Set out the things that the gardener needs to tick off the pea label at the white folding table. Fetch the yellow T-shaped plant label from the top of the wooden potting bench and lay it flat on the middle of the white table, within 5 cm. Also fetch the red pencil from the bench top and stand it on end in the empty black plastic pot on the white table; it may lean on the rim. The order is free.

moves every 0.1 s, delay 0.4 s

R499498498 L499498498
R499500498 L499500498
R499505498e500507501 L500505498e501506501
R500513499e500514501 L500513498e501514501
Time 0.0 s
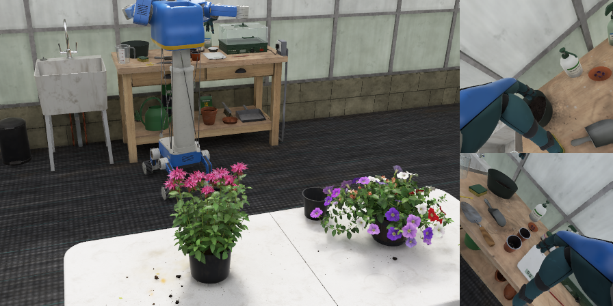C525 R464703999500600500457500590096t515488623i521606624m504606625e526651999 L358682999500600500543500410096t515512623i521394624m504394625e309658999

R500520499e500522500 L500520499e502522501
R500524499e500524501 L499524499e501525500
R499530499e500527501 L500530499e501529500
R499529498e500527501 L499529498e500529500
R499525498e500526501 L499526498e501527500
R500522498e500524500 L499522498e501524500
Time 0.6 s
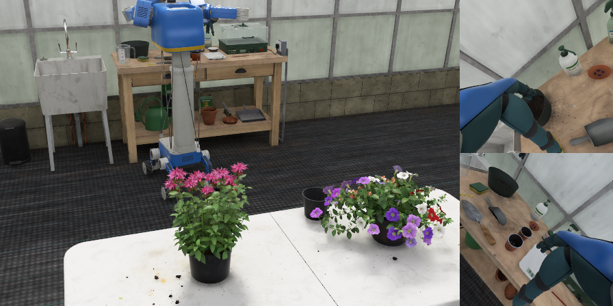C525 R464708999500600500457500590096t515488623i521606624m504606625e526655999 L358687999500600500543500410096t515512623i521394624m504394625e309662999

R500520498e500522501 L500520498e501521501
R500522499e500523501 L500521498e501523501
R499523499e500524501 L500523498e501524501
R499523499e500525501 L499524499e501525500
R499519499e500522501 L499520499e501521501
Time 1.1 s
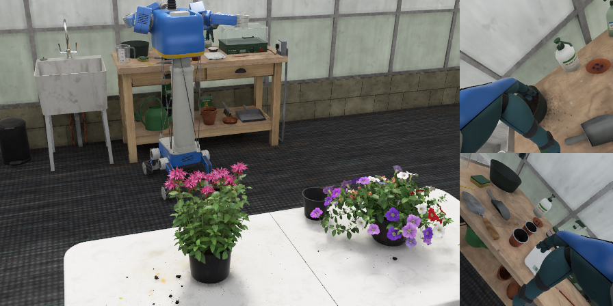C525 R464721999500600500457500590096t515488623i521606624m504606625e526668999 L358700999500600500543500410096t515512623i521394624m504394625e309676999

R500519498e500522500 L499519499e501522501
R500520498e500524500 L500520498e501523501
R500518498e500525500 L500518498e501522501
R499512499e500518501 L500512498e501516501
R499505499
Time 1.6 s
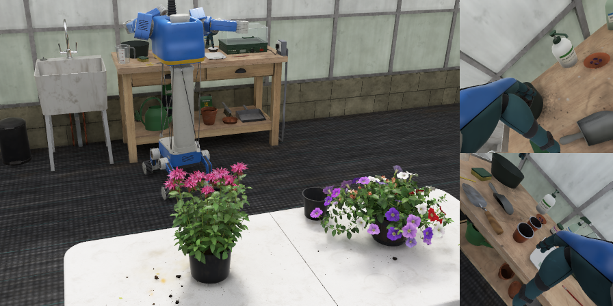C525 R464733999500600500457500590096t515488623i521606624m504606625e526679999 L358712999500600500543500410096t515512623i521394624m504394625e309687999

hold
hold
hold
hold
hold
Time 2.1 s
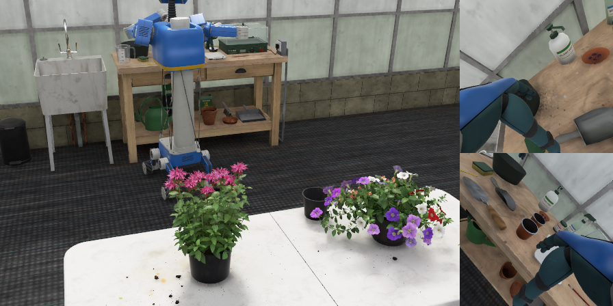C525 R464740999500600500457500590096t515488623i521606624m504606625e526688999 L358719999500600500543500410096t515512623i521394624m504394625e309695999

Lm500501500
Li498500500m500515500
Li496500500m500547485
Li495500500m501555465
Lm502542453
L499499499i498500500m502518464
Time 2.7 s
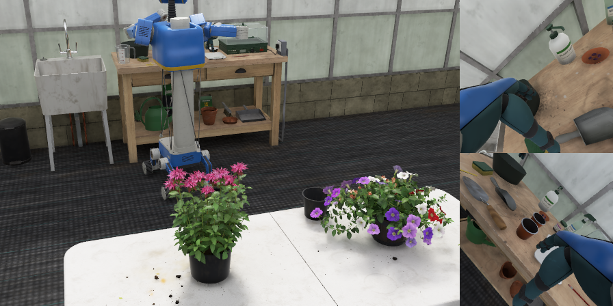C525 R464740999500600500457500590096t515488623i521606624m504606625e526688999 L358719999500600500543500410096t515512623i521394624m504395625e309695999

hold
hold
hold
Rm500499500
Ri498500500m500485500
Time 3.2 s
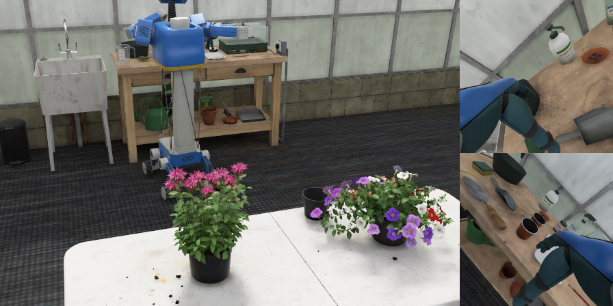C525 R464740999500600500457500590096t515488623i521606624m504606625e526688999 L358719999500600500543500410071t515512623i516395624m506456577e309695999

Ri496500500m500453485
Ri495500500m501445465
Rm502458453
Ri498500500m502482464
hold
hold
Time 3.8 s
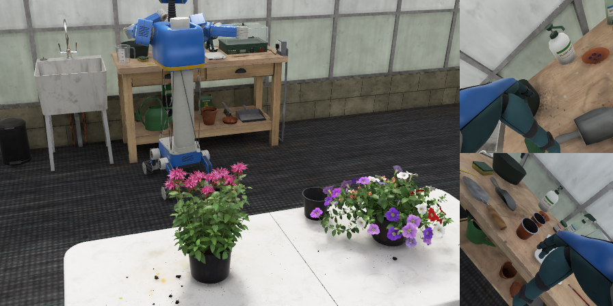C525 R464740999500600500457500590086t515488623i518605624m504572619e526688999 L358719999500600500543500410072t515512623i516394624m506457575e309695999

hold
R506499506t500511501i499489501e500508503 L497502493500501500500t500489501i500511501
R514500516e500519506 L494505487500503500500
R524501528500501500500t500513501i500487500e498532513 L489509480500505500500t500487501i500513500
R530501537500502500500t500510496i500487490e496540520 L485512475500507500500t500490496i499513489
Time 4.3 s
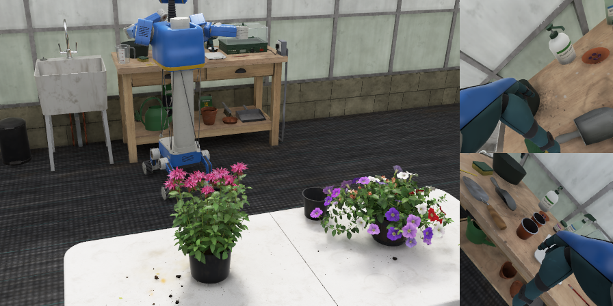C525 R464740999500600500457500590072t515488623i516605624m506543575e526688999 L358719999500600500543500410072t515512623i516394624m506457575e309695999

R535502543t500512489i501486484e494542527 L481517469500509500500t500488490i500514484
R536502545501502500500t500513483i501489484e496525528 L480518466500510500500t501487483i501510484
R537502546501502499500t500510486i501491491e498509531 L479519463500510499500i500503493
R537501546501502499500t501512491i501490497e499497533 L479518463500510499500t500496492i500501498
R537501546501502499500t501510497i500495500 L479519463500510500500t499499500i500502500m500500499
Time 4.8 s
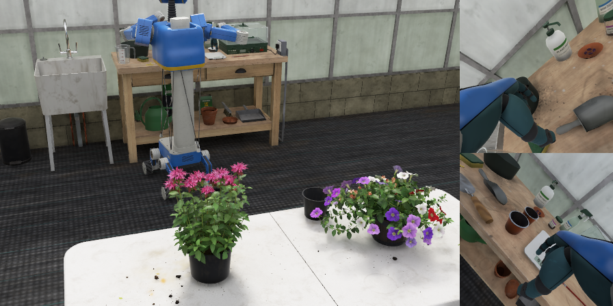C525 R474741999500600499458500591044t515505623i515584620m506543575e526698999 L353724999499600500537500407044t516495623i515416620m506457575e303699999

R538501546t501505499i501495500 L479519464500511500500t499494500i501508497m500500497
R538502546501502500500i500496500 L479520464499511500500t499498499i500502499m500500499
R538502546501502500500 L479519464499510500500t500500498i500498500m500500501
R537501545500502499500t500501500i500498500 L481517466499509500500
R535501542500502499500t500504500 L483515470500508500500
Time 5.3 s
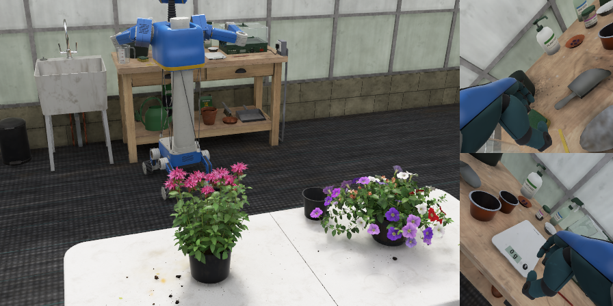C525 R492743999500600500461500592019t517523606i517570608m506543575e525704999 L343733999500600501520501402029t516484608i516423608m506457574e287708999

R528500534501502499500t500501499i500498499 L487512476500507500500t500501500
R520500524t500506498i501493497m500500497 L490509483500505500500
R511499513t500501499i500498499m500500499 L495504490
Rt501506499i501495499m500500498
Rt500499501i499504502m500500502
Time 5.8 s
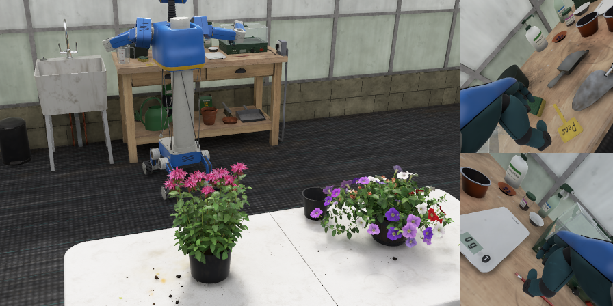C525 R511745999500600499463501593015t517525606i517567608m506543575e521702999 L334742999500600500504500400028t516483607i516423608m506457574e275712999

hold
hold
Rt500499501
hold
R499497497 L499498498
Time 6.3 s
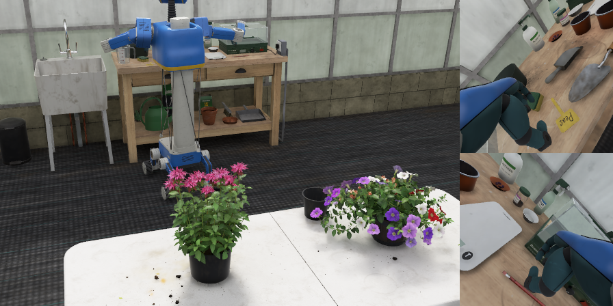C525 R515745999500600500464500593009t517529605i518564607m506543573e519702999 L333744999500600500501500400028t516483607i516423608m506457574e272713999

L499497497
hold
hold
L499499499
hold
R499502498 L499503499
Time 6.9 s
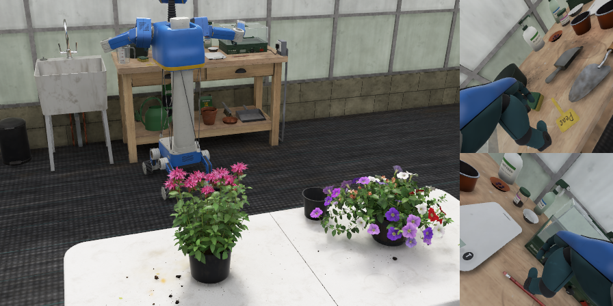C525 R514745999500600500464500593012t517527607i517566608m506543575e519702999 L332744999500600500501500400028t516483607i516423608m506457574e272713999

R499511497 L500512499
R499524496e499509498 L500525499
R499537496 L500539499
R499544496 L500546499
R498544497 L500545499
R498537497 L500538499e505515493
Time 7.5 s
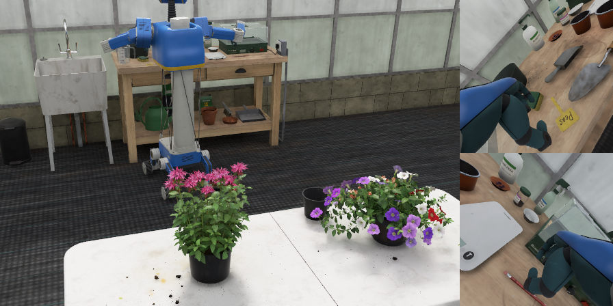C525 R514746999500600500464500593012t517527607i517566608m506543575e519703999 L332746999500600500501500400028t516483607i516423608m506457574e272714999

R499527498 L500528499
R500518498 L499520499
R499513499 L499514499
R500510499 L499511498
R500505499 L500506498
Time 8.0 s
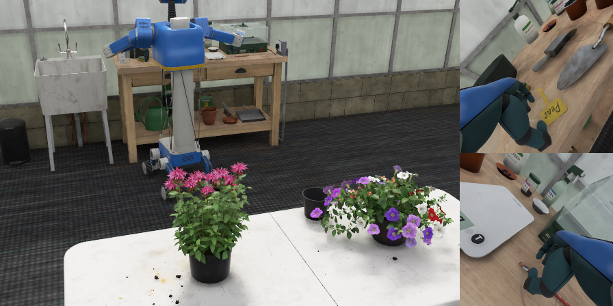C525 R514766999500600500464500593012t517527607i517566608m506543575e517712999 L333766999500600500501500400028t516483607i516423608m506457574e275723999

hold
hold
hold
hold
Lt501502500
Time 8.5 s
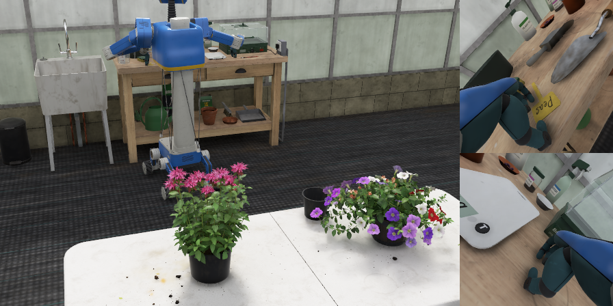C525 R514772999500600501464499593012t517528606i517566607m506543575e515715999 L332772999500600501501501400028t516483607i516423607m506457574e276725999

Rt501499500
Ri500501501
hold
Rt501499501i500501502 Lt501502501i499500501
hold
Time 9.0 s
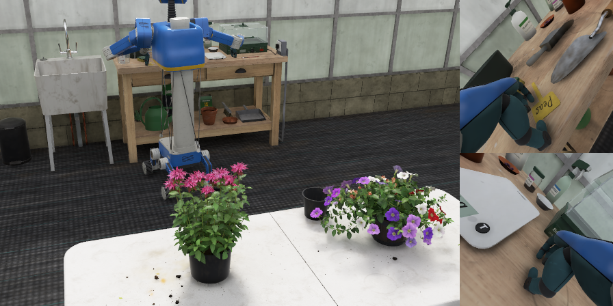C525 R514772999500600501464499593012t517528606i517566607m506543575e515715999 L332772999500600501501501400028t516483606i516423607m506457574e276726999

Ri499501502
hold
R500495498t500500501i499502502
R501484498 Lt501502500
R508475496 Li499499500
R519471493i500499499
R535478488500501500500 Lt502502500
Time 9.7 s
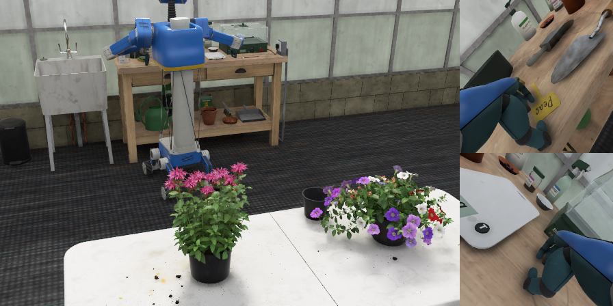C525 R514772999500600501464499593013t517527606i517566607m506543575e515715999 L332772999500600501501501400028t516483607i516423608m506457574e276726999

R548489484 Li499498501
R548503484t500500499
R539513487
R523517492
R510517497
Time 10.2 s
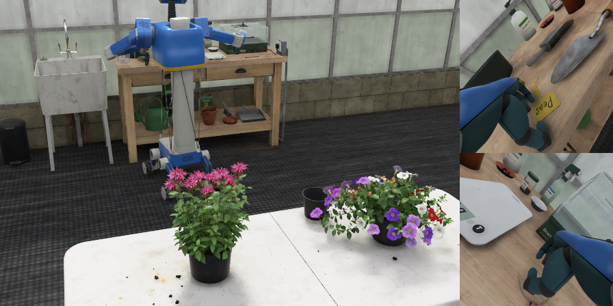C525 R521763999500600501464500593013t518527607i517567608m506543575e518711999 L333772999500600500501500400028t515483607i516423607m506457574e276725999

R501515499
R499513500
R499508500 Lt503502501
R499503500
hold
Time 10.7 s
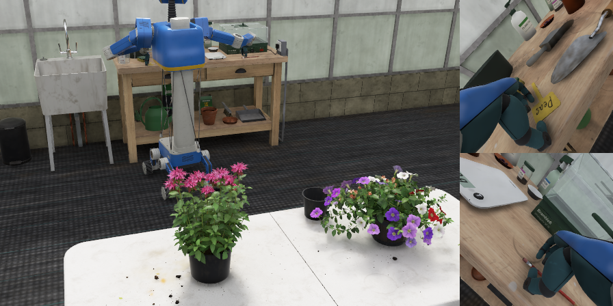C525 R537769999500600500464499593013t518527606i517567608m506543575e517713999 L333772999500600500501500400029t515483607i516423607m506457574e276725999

R499501498
hold
hold
Rt500505500i500496500 Lt501495500i500504500
Lt501494499i501505500
Ri500496500
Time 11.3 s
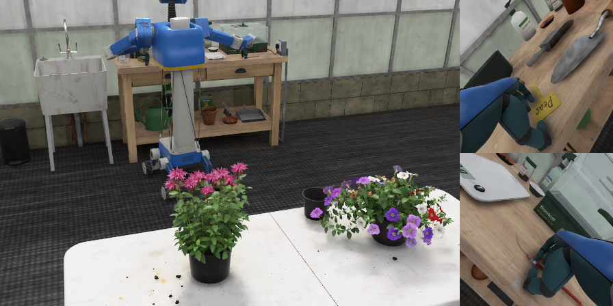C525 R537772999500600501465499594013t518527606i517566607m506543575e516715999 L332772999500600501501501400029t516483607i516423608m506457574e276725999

Ri500496501 Li501505501
Ri500496501 Li500504501
Rt500502501i500496501 Li500504501
Rt500503500i500495500 Lt499503501i500504501
Rt500503500 Li500504501
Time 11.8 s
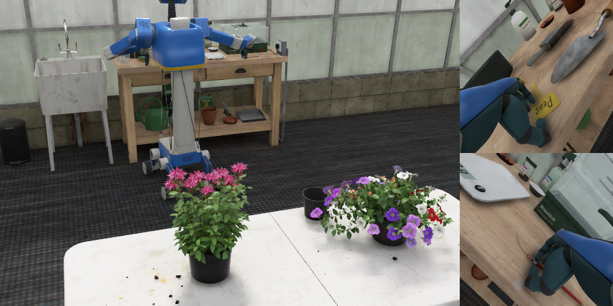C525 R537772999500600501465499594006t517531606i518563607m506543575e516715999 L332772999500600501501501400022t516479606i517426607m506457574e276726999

Rt500503500i500495500 Li501504501
Rt500503500i500496501 Lt500503501i500504501
Rt500503500i500496501 Lt500501500i500500501
Rt500499499i500500499 Lt500497500i500501500m500500498
Rt500501498i500498498m500500498 Li500502499m500500497
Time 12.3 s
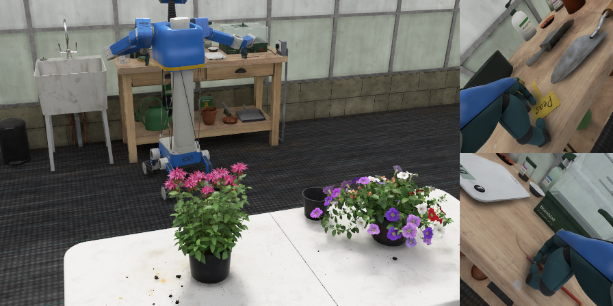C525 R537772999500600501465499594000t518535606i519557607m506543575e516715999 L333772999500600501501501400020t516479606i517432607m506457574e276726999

Rm500500497 Lt501496500m500500497
R499499499t501503499i501497499m500500497 L499502498i501504499m500500497
R499495499m500500497 L499497499m500500497
R499491499m500500497 L499493499
R499487499m500500497 L499488499m500500497
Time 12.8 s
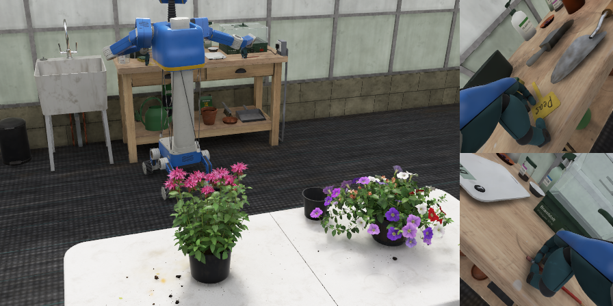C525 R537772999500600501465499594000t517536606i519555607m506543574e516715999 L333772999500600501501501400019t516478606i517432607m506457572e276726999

R499483498i500497499m500500497e504489498 L499484498
R498479496m500500497 L500479498i500505499m500500497
R497471494t500503499m500500497 L499471499
R494460492 L498459500
R491449490 L496450501500498500500t499498498m500499498
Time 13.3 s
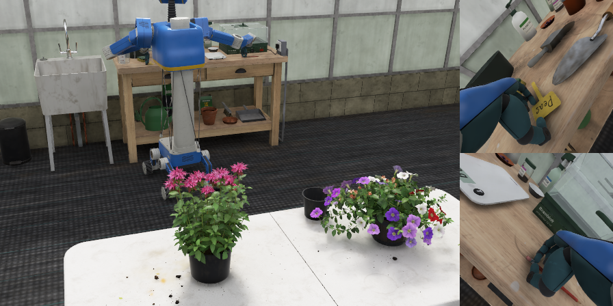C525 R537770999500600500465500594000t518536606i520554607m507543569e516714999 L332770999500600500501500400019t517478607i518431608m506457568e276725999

R485444487m500501499 L493445501500492500500
R478445486499500502500 L489445502500486500500
R470450484497499505500 L486445503500482500500e498474521
R463458484496498509500 L485447505500481500500e499473522
R456467483494496513500 L484449506500480500500
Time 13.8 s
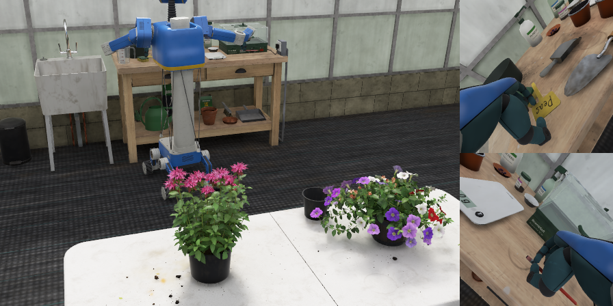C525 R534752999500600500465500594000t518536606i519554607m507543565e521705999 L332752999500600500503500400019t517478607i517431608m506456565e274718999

R452475483493496516500e501498497 L486455505500482500500
R449482483493496516500e501499497 L489463503500486500500
R446485482493497516500 L492474501500490500500
R446486482494497515500 L496487499
R445486482494496515500 L498495499
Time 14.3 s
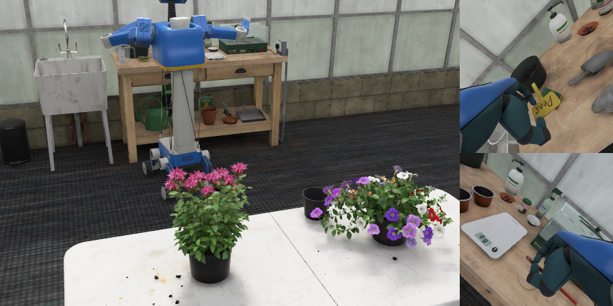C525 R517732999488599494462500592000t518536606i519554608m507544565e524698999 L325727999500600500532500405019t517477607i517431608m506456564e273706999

R446487483494496515500
R446488483493496515500e498507503
R446488483493497515500e499504501
R446487483493497515500
R446487482494496515500
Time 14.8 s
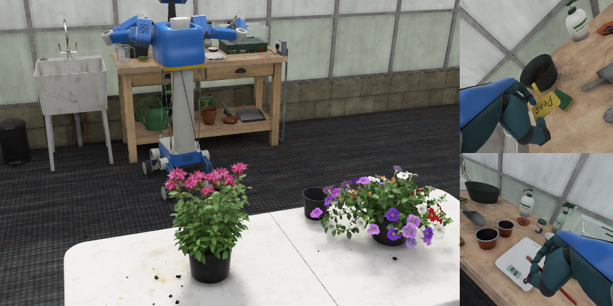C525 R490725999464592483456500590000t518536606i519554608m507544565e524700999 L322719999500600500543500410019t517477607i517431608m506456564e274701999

R445487483494496515500 Lt498499499
R445488483494497515500e496510506
R445488483493497515500e496509507
R446488482494497515500e495509509
R445488482494496515500e494511511
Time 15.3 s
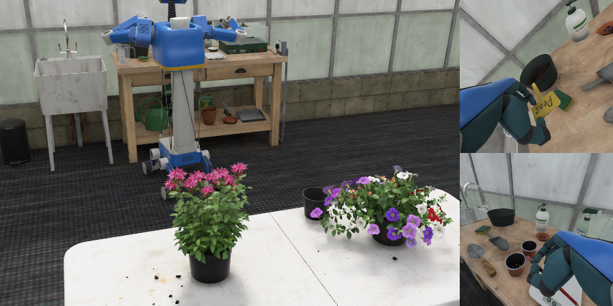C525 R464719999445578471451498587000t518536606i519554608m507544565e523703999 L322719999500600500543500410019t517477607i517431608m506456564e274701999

R445488483494497515500e493512513
R445488483493497515500e492512515
R445488483493497515500e491514516
R445488482494497515500e488514519
R445489482494497515500e486516520
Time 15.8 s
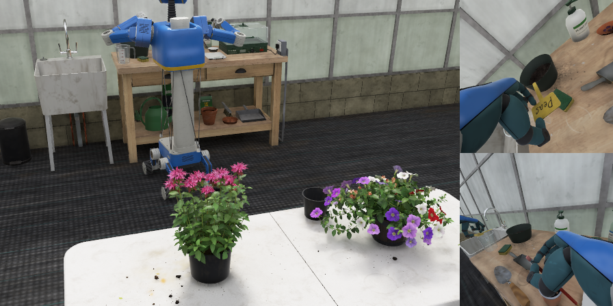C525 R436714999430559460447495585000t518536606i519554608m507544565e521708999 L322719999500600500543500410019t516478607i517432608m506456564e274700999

R445489482494497515500e484517522
R447489483494497515500e481518524
R452490485495497513500e481518523
R461491488496498510500
R473494491497499507500
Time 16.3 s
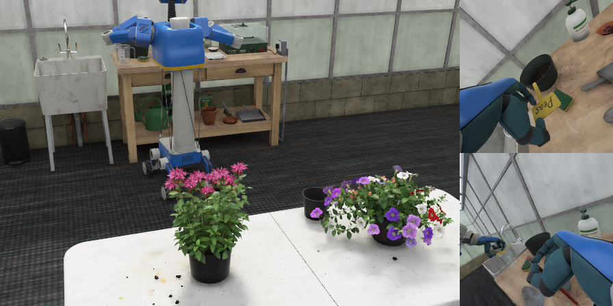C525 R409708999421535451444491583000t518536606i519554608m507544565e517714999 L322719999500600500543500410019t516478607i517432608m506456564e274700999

R487496494
R496498497
Ri501496498
hold
hold
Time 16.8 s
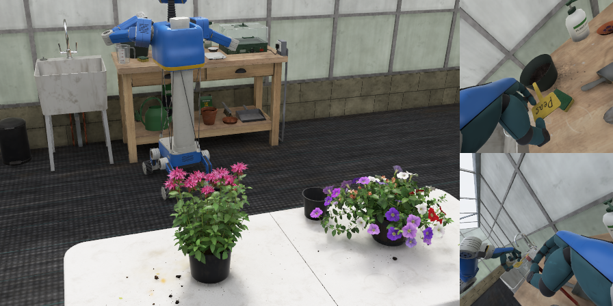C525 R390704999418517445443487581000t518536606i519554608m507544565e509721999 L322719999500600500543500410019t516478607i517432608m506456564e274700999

hold
R500499499
R501499499
hold
R500499499
hold
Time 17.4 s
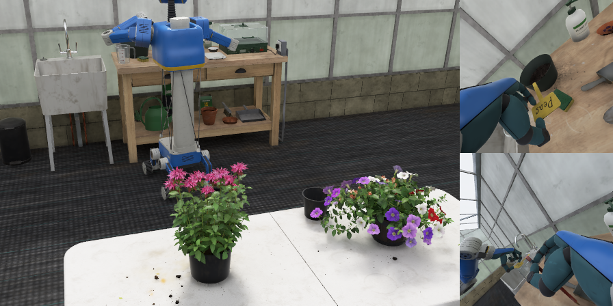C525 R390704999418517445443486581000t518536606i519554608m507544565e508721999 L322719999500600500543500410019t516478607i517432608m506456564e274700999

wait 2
B495500500
B485501500
B472503500
Lt500499499i501505497 B459504501
B449505501
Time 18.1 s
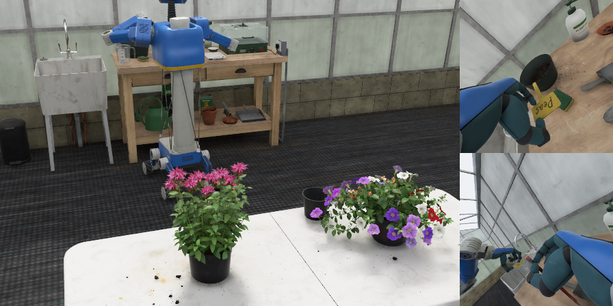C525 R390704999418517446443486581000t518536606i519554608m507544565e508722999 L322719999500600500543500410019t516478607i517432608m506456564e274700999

B442505501
B437506500
B435506500
B436506500
B440505501
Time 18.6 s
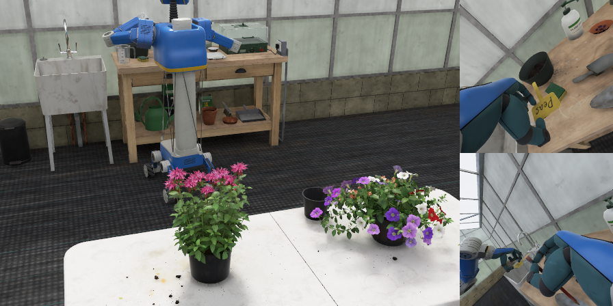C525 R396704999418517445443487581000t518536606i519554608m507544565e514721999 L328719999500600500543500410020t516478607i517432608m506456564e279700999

B446504501
B455504501
B467503500
B480502500
B491501501
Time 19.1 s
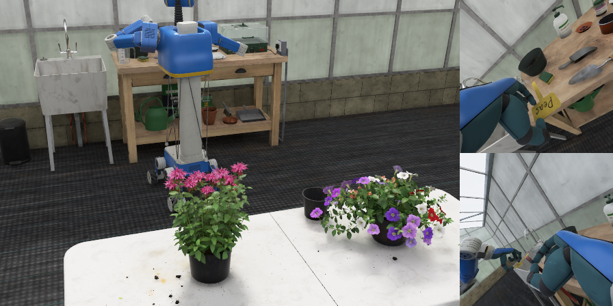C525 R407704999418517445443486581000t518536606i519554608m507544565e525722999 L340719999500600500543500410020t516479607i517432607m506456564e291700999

B495502507
B491505518
B483508530
B475511542
B468513552
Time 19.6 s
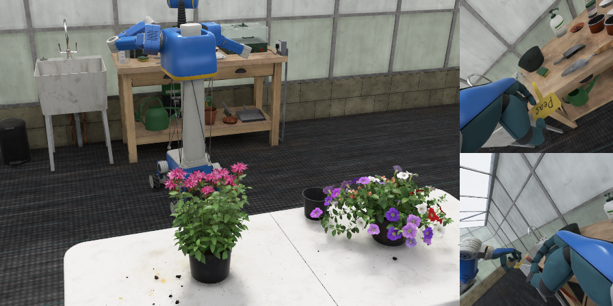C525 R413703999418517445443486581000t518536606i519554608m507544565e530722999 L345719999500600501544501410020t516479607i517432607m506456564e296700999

B463516561
B459517569
B455518574
B453518578
B452518579
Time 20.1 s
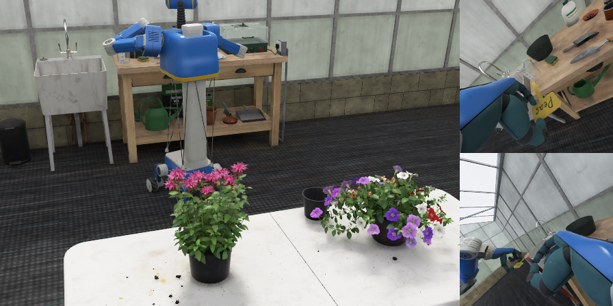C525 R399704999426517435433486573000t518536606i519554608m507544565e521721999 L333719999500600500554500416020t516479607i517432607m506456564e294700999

B453518579
B454518578
B457517573
B461516566
B465514558
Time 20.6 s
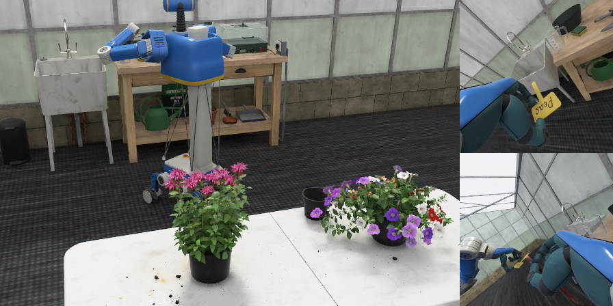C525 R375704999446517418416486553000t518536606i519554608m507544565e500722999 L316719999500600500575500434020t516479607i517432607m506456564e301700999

B471512549
B478510538
B485507526
B492504514
B497502507
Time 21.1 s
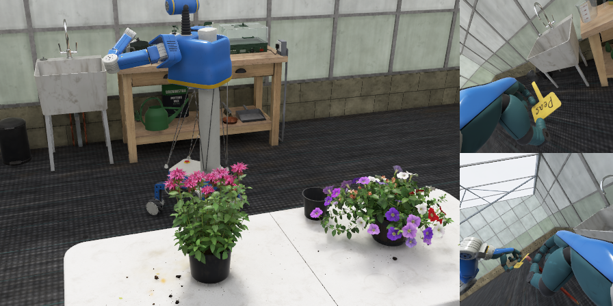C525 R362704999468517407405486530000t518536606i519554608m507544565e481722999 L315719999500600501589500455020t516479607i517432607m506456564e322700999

B498506511
B495513522
B492520535
B488526546
B486532555
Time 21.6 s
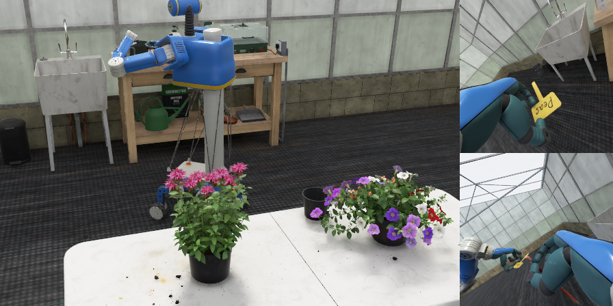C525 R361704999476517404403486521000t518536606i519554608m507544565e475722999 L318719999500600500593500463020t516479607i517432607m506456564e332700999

B484536563
B482539570
B479541576
B479542580
Lt501497499i501504499 B478543581
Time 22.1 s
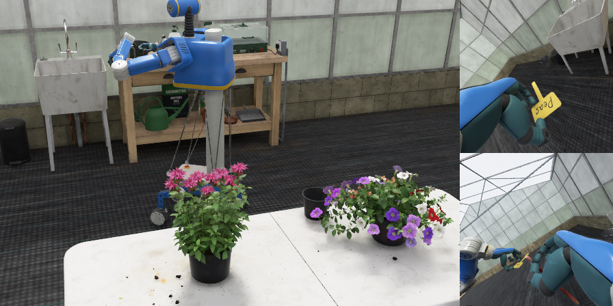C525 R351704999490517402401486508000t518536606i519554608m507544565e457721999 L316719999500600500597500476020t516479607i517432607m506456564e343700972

B479543580
B480542577
B481539572
B482537566
B485532559
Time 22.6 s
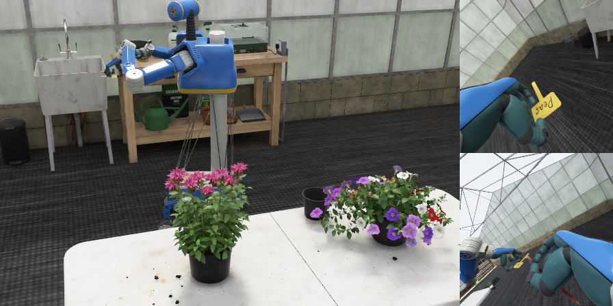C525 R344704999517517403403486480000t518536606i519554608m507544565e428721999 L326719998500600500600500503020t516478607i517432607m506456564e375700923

B488527549
B491521539
B493515528
B496508516
B499504508
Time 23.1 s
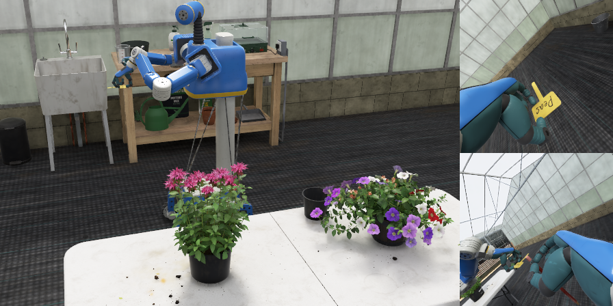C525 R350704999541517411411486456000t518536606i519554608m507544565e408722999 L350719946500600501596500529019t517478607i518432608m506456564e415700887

B503506510
B505513520
B508521533
B510529545
B511535555
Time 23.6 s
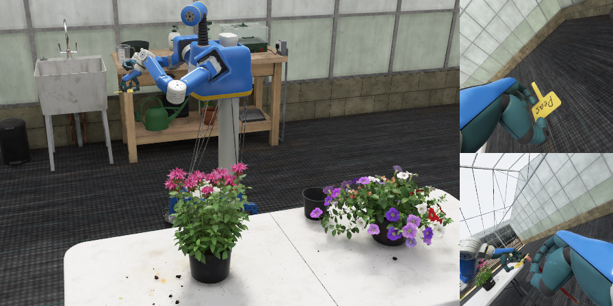C525 R356703998549517415415486448000t518536606i519554608m507544565e403722999 L361719929500600500593500537019t517478607i518432608m506456564e431700877

B512540563
Lt498498498 B514543571
B515546576
B515548578
B515549580
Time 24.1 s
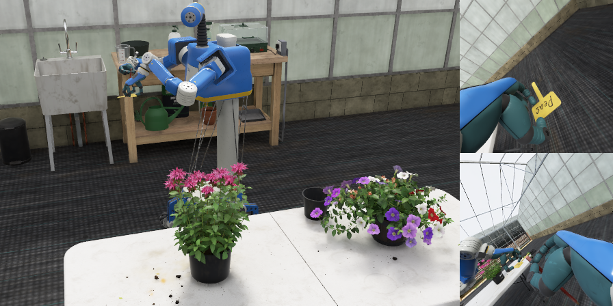C525 R357704971560517422423486438000t518536606i519554608m507544565e389721999 L372719904500600500587500549019t517478607i518432608m506456564e451701860

B515548579
B514546576
B513543570
B512539563
B511534555
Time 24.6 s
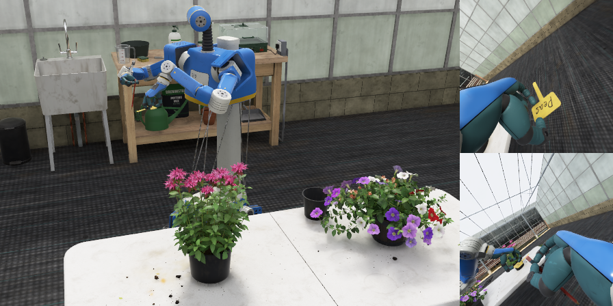C525 R374704915579517441443487419000t518536606i519554608m507544565e373721999 L407719854500600500570500571019t516478607i518431608m506456564e494700834

B509527545
B507520533
B505512521
B503505510
B504502508
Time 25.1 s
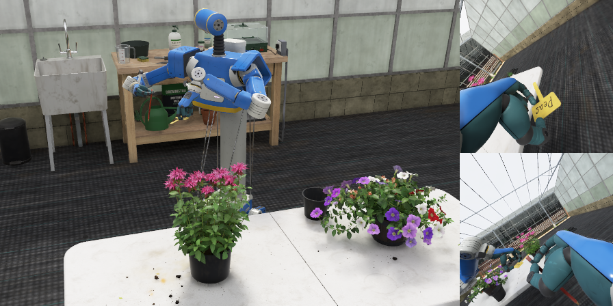C525 R403704870591517463465487407000t518536606i519554608m507544565e370722991 L450719820500600500551500586019t516478607i518431608m506456564e538700821

B509505516
B517509528
B524513541
Lt500499499 B530517552
B535521561
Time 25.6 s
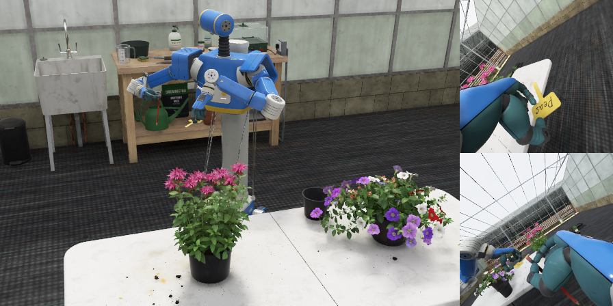C525 R413704859594517470472486405000t518536606i519554608m507544565e371722977 L463719812500600500544500590019t516478607i518431608m506456564e551700820

B539522568
B542524574
B544525578
B545526580
B544526580
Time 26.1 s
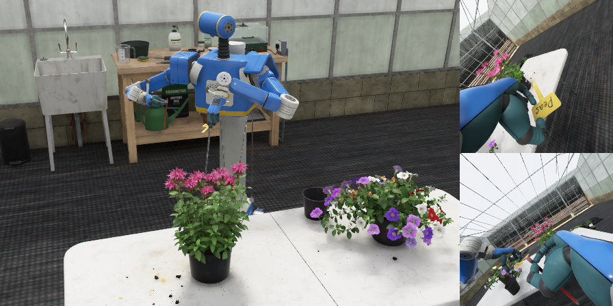C525 R428704831597517485487486402000t518536606i519554608m507544565e368721941 L485719793500600500529500596019t516478607i518431608m506456564e572701815

B543525577
B540523572
B537521566
B532519558
B527515548
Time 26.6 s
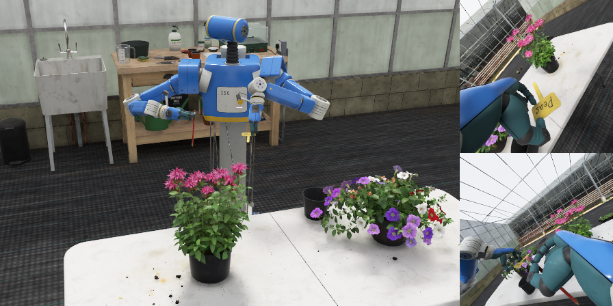C525 R465704790598517513515487402000t518536606i519554608m507544565e378721878 L531719769500600500501500600019t516478607i518432608m506456564e608700815

B521511537
B515507525
B508504513
B506501503
B515501500
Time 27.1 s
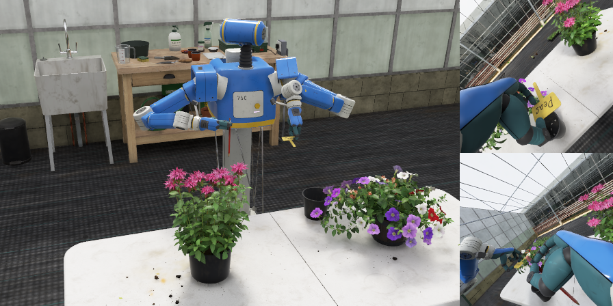C525 R504704765592517535537487408000t518536606i519554608m507544565e398722832 L572719760500600500478500598019t516478607i518432608m506456564e636700822

B529501499
B542502499
B552502500
B560503500
B564502500
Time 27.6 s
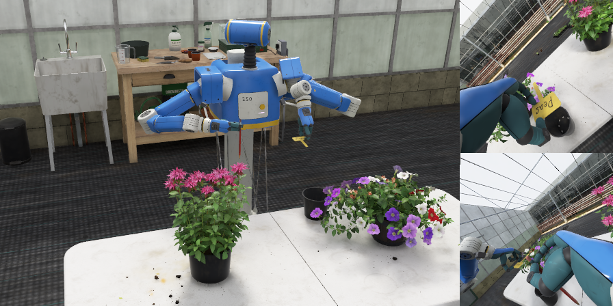C525 R512703761590517539541486410000t518536606i519554608m507544565e404722820 L581718759500600499474501596019t516478607i518432608m506456564e642700821

B563502500
B557502500
Lt501498499i500505498 B549502500
B539502500
B526501500
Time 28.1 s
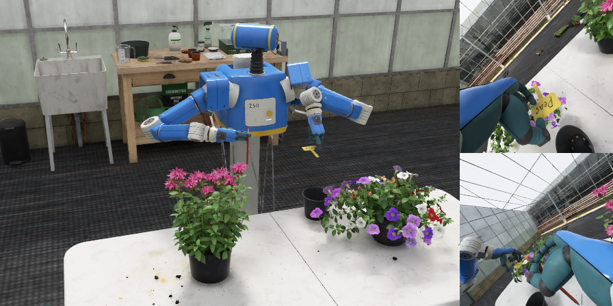C525 R521704733591517539541487410000t518536606i519554608m507544565e412722794 L590719731500600500474500596019t516478607i518432608m506456564e651700795

B512500500
hold
hold
hold
hold
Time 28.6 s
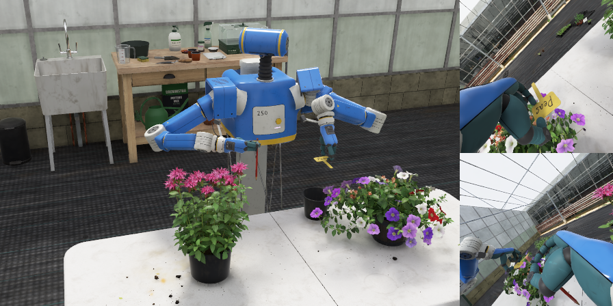C525 R528704709590517539541487410000t518536606i519554608m507544565e419722772 L597720707500600500474500596019t517478607i517432608m506456564e658700772

hold
hold
hold
hold
L494504495500498500500
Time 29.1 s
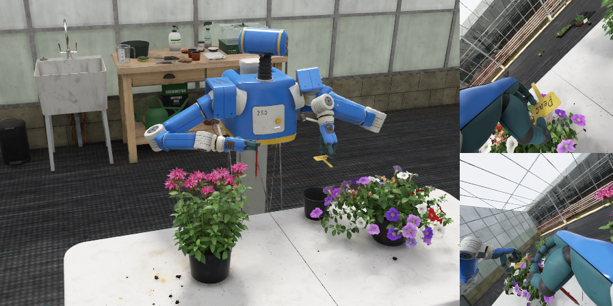C525 R528704710591517539541486410000t518536606i519554608m507544565e419722771 L596719708500600500474500596019t517478607i517432608m506456564e658700772

L488511487500495500500
L479520476500492500500
L472526469500489500500
L467531464500488500500
L467535464499487500500
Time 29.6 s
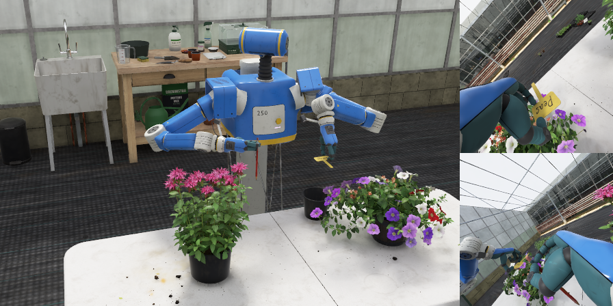C525 R528704710591517539541486410000t518536606i519554608m507544565e419722771 L596719707500600500473500596019t517478607i517432608m506456564e657701771

L469538466499487500500t498498499
L473542468499487500500
L477546471499490500500
L481550474499493500500e468516491
L486554479e474517496
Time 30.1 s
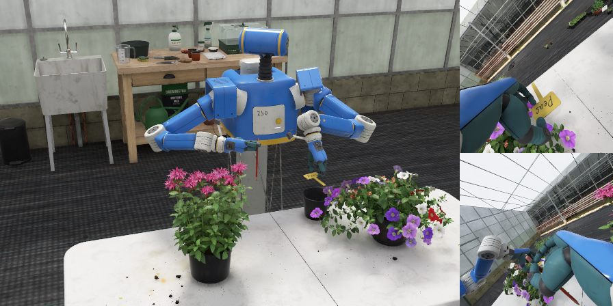C525 R528704710591517539541486410000t518536606i519554608m507544565e419721771 L583733692500600501457499590019t517478607i517432608m506456564e641706758

L491557482e478519500
L496559486e481522503
L498560488e481522504
L499560490e480521505
L499557491e478519505
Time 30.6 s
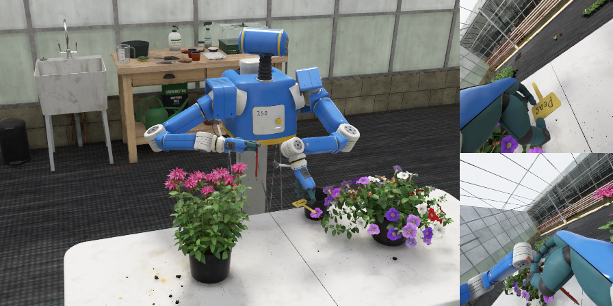C525 R528704710591517539541486410000t518536606i519554608m507544565e419721771 L572756678500600501444500583019t516478607i517432608m506456564e623714751

L500553494e478518505
L501546497e480515505
L501538500
L501530501
L501522502
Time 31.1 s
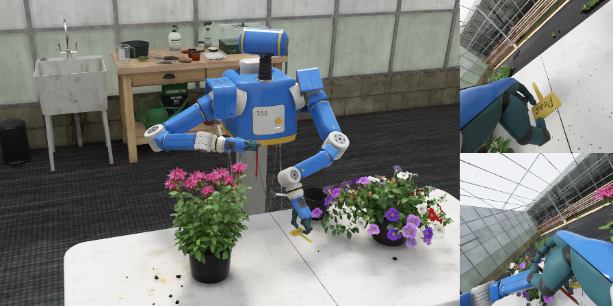C525 R528704710591517539541486410000t518536606i519554608m507544565e419721771 L570785672500600501444500583019t516478607i517432608m506456564e613724753

L501516501
L501512501
L500511501t500499499i501504499
Li500501500
Lt500501500i500499500
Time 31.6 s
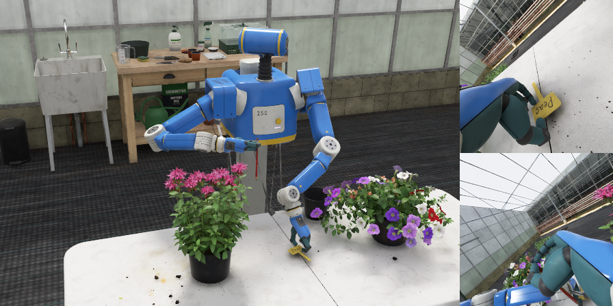C525 R528704710591517539541486410000t518536606i519554608m507544565e419721771 L569803671500600500444500583019t516478607i517432608m506456564e606730755

Lt499504500i499496500
Lt499506500i499494500
Lt498509502i499489500m500501505
Lt499508502i498489500m500500506
Lt500507502i499492500m500500506
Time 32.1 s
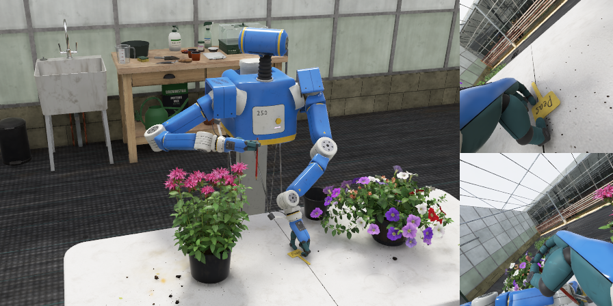C525 R528704710591517539541486410000t518536606i519554608m507544565e419721771 L569807671500600500444500583019t516478607i517432608m506456564e603731756

L502498503t500509505i499497503m500500505
L501492503t501509504i500500503m500500504
L501483502500501500500t501508504m500500503
L501472501i500501501
L501461501499502500500t500496498e519487494
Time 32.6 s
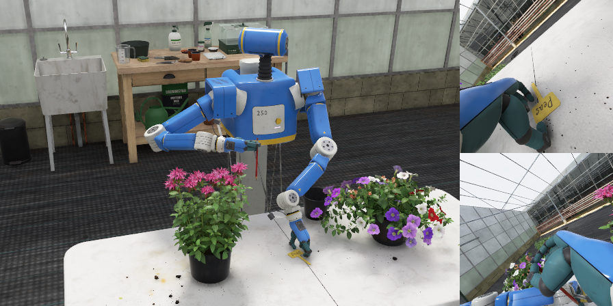C525 R528704710591517539541486410000t518536606i519554608m507544565e419721771 L569807670500600500444500583032t514485608i516419607m506456570e603731756

L501454502499502500500t500494497
L501448504500502500500t500494497
L501443505501502500500
L501440507501503500500e520478494
L502438509500503500500e520476494
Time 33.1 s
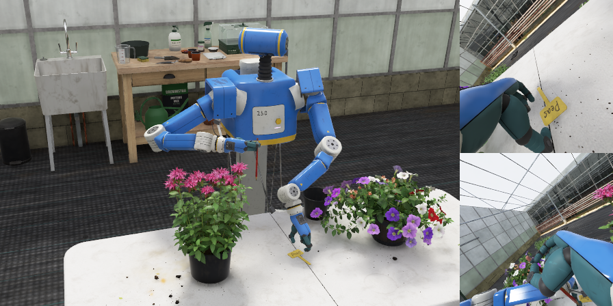C525 R528704710591517539541486410000t518536606i519554608m507544565e419721771 L569798671500600500445500584040t515493612i515419610m506456574e609728755

L503437510500503500500e518475494
L504437511500503500500e516475495
L507438512500503500500e516475496
L511439514500503500500e518476498
R506501503 L517441516501503500500e521477501
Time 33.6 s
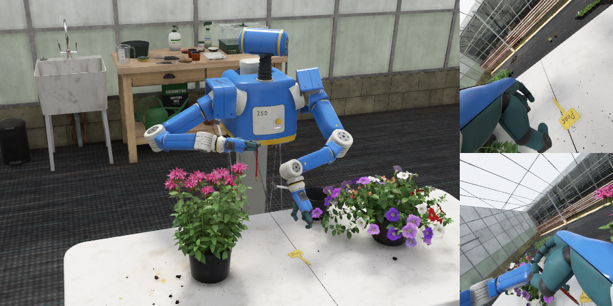C525 R528704710591517539541486410000t518536606i519554608m507544565e419721771 L570771673500600500449500586034t515487609i515419611m506456574e619719752

R515504506500499501500 L522443518501503500500e524477504
R528509511500497501500 L527445520501503500500e526477507
R541515515500495502500 L532449521500503500500e529478511
R551518518500495502500 L535452522500503500500
R555520520499495502500 L537456522500502500500e532474517
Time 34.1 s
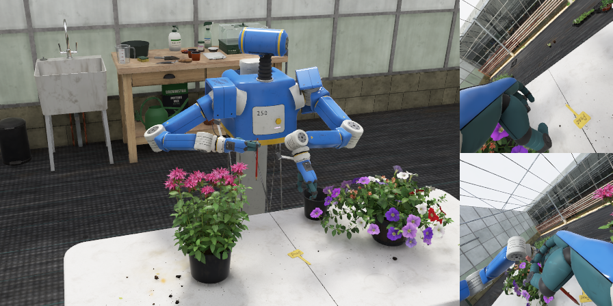C525 R528704710591517539541486410000t518536606i519554608m507544565e420722771 L574742679500600499453501588034t515487609i515419611m506456574e629708751

R555521522499494502500 L534462521501502500500e530472518
R554521525500494502500 L527471517e524476516
R553522527500494503500 L517480511500501500500
R551522530500495503500e532494460 L508490506
R549522533500495502500e539523478
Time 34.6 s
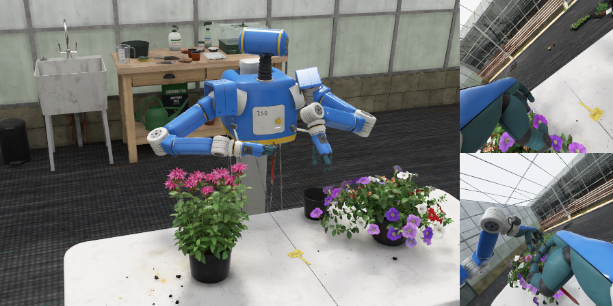C525 R548712716587519545548488413000t518536606i519554608m507544565e425721758 L589718688500600499458501591034t515487609i515419611m506456574e644697757

R547521536e546556502
R546521538e551573521
R544520539e552568531
R542520541e549556535
R539520542e545546537
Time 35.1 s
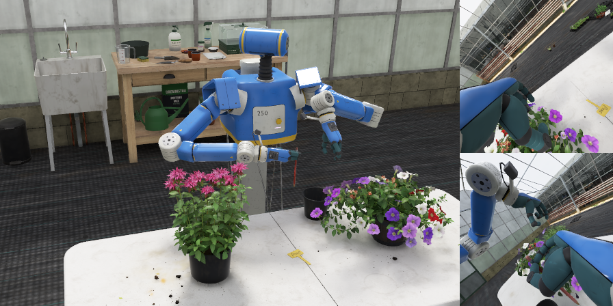C525 R573723729582522554557489418000t518536606i519554608m507544565e439722741 L596710692500600499459501591034t515487609i515419611m506456574e651690762

R533518538e538535533
R525513530499501500500e529525527
R515508520e518514517
R507503510e508506508
R501500503e502501502
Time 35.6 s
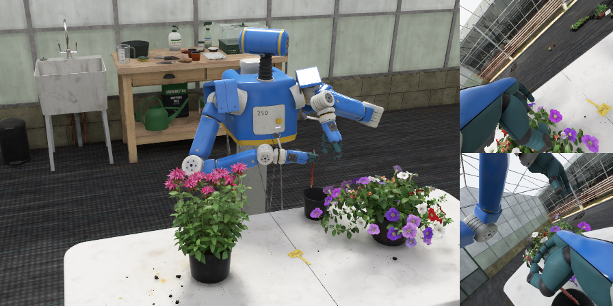C525 R594733748581522555557490419000t518536606i519554608m507544565e463752755 L597710692500600499459500591034t515487609i515419611m506456574e650690762

hold
hold
L499499501
hold
hold
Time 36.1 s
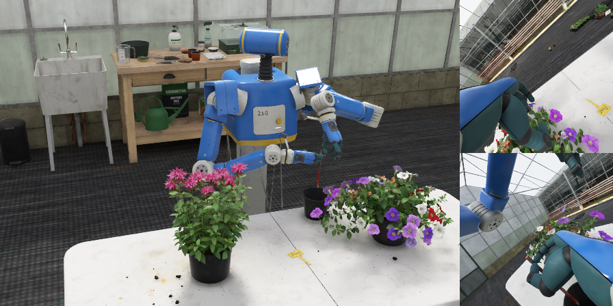C525 R601737756582522554557489418000t518536606i519554608m507544565e471759763 L597710692500600499459500591034t515487609i515419611m506456574e650690762

R498499501 L498499501
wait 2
L499498501
hold
R500500501
R500507501
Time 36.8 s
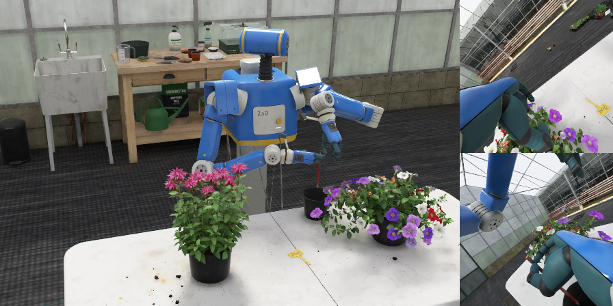C525 R601737756581522554557489418000t518536606i519554608m507544565e471759763 L596710692500600499459500591034t515487609i515419611m506456574e650690762

R500516501
R499530502
R500539502
R500543502500500499500
R500540503
R500537504
R500533505
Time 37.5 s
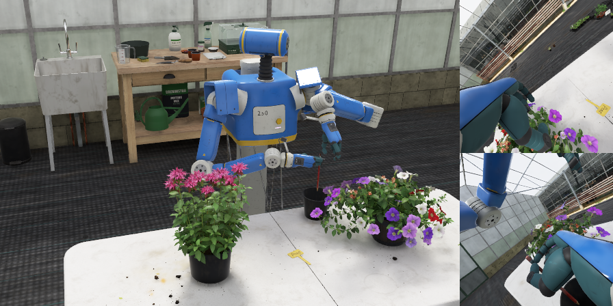C525 R601743756581522554557489418000t518536606i519554608m507544565e469759764 L596710692500600499459500591034t515487609i515419611m506456574e650690761

R500526504
R500518504
R500512503
R500508504t501502499i500497498
R500504503t500501500i500499500
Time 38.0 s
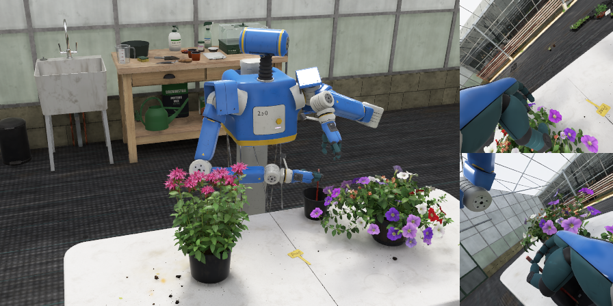C525 R601763757582521554557489418000t518536606i519554608m507544565e467758764 L596710692500600499459500591034t515487609i515419611m506456574e650690761

R500501503t500499500i500501500
Rt500497500i500503500
Rt500494501i500506500
Rt499490501i498513500m500499504
Rt499493501m500500506
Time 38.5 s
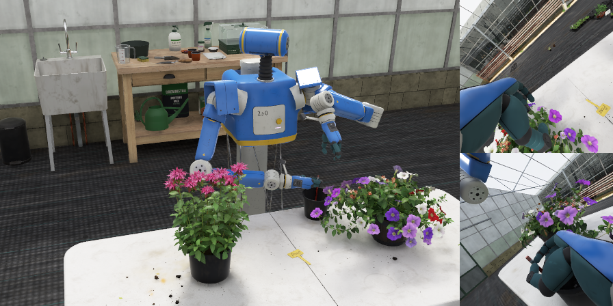C525 R602769759582521554557489418000t518536606i519554608m507544565e467758763 L596710692500600499459500591034t515487609i515419611m506456574e650690761

Rt499496500m500499507
Rt500499499m500500505
R496496498m500500503
R490491494m500500502
R483487489
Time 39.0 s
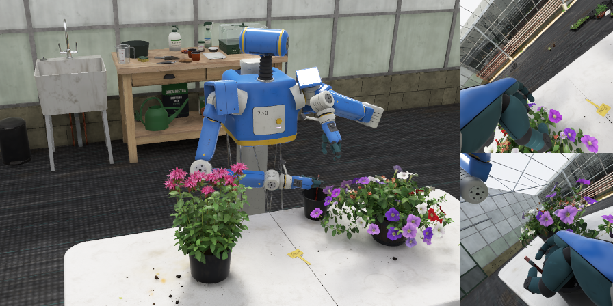C525 R602770759582521554557489418012t517527607i518565608m507544568e467758764 L596710692500600499459500591034t515487609i515419611m506456574e650690761

R478484485
R474481482
R469478480
R465476477
R461475475
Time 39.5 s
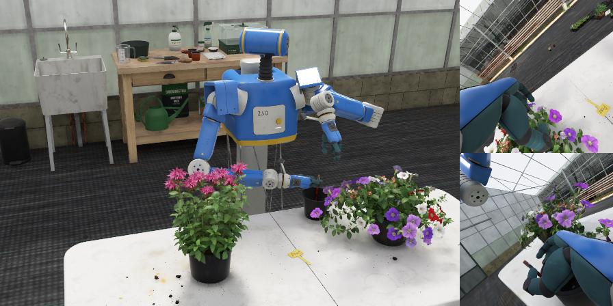C525 R599767757582521554557489418014t517526606i517568608m507543574e464756762 L596710692500600499459500591034t515487609i515419611m506456574e650690761

R464476477
R471481482
R482487489
hold
R499497500
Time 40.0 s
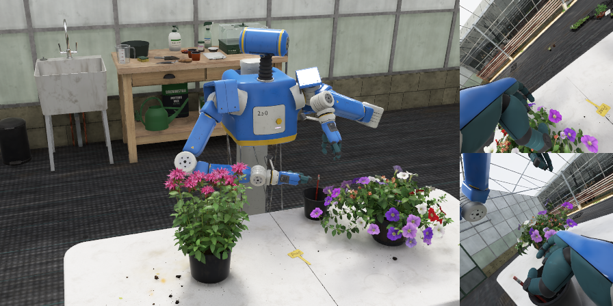C525 R583757746582521554557489418014t517526606i517568608m507543574e449743752 L596710692500600499459500591034t515487609i515419611m506456574e650690761

hold
hold
hold
hold
hold
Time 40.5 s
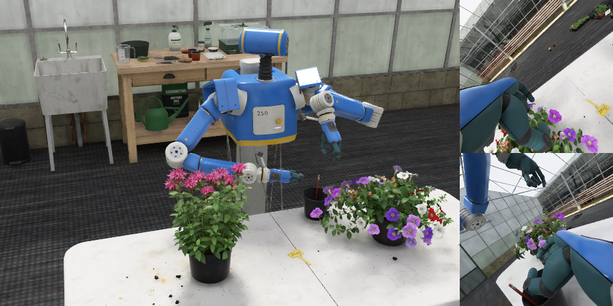C525 R575752741582521554557489418014t517526606i517568608m507543574e442732746 L596710692500600499459500591034t515487609i515419611m506456574e650690761

R501500502
hold
hold
hold
hold
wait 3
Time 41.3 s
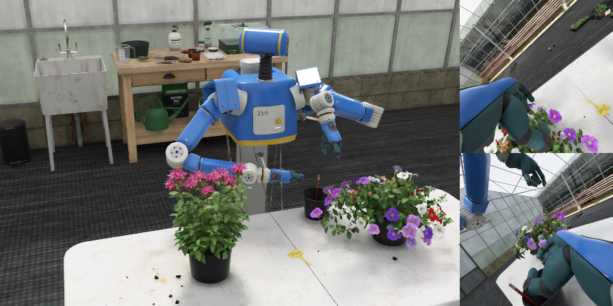C525 R575753741582521554557489418014t517526606i517568608m507543574e442732746 L596710692500600499459500591034t515487609i515419611m506456574e650690761

hold
hold
hold
hold
hold
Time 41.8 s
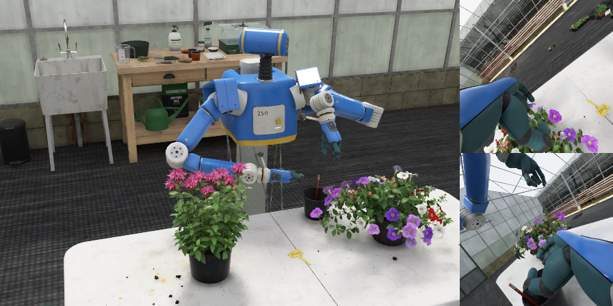C525 R575753741582521554557489418014t517526606i517568608m507543574e442732746 L596710692500600499459500591034t515487609i515419611m506456574e650690761

done
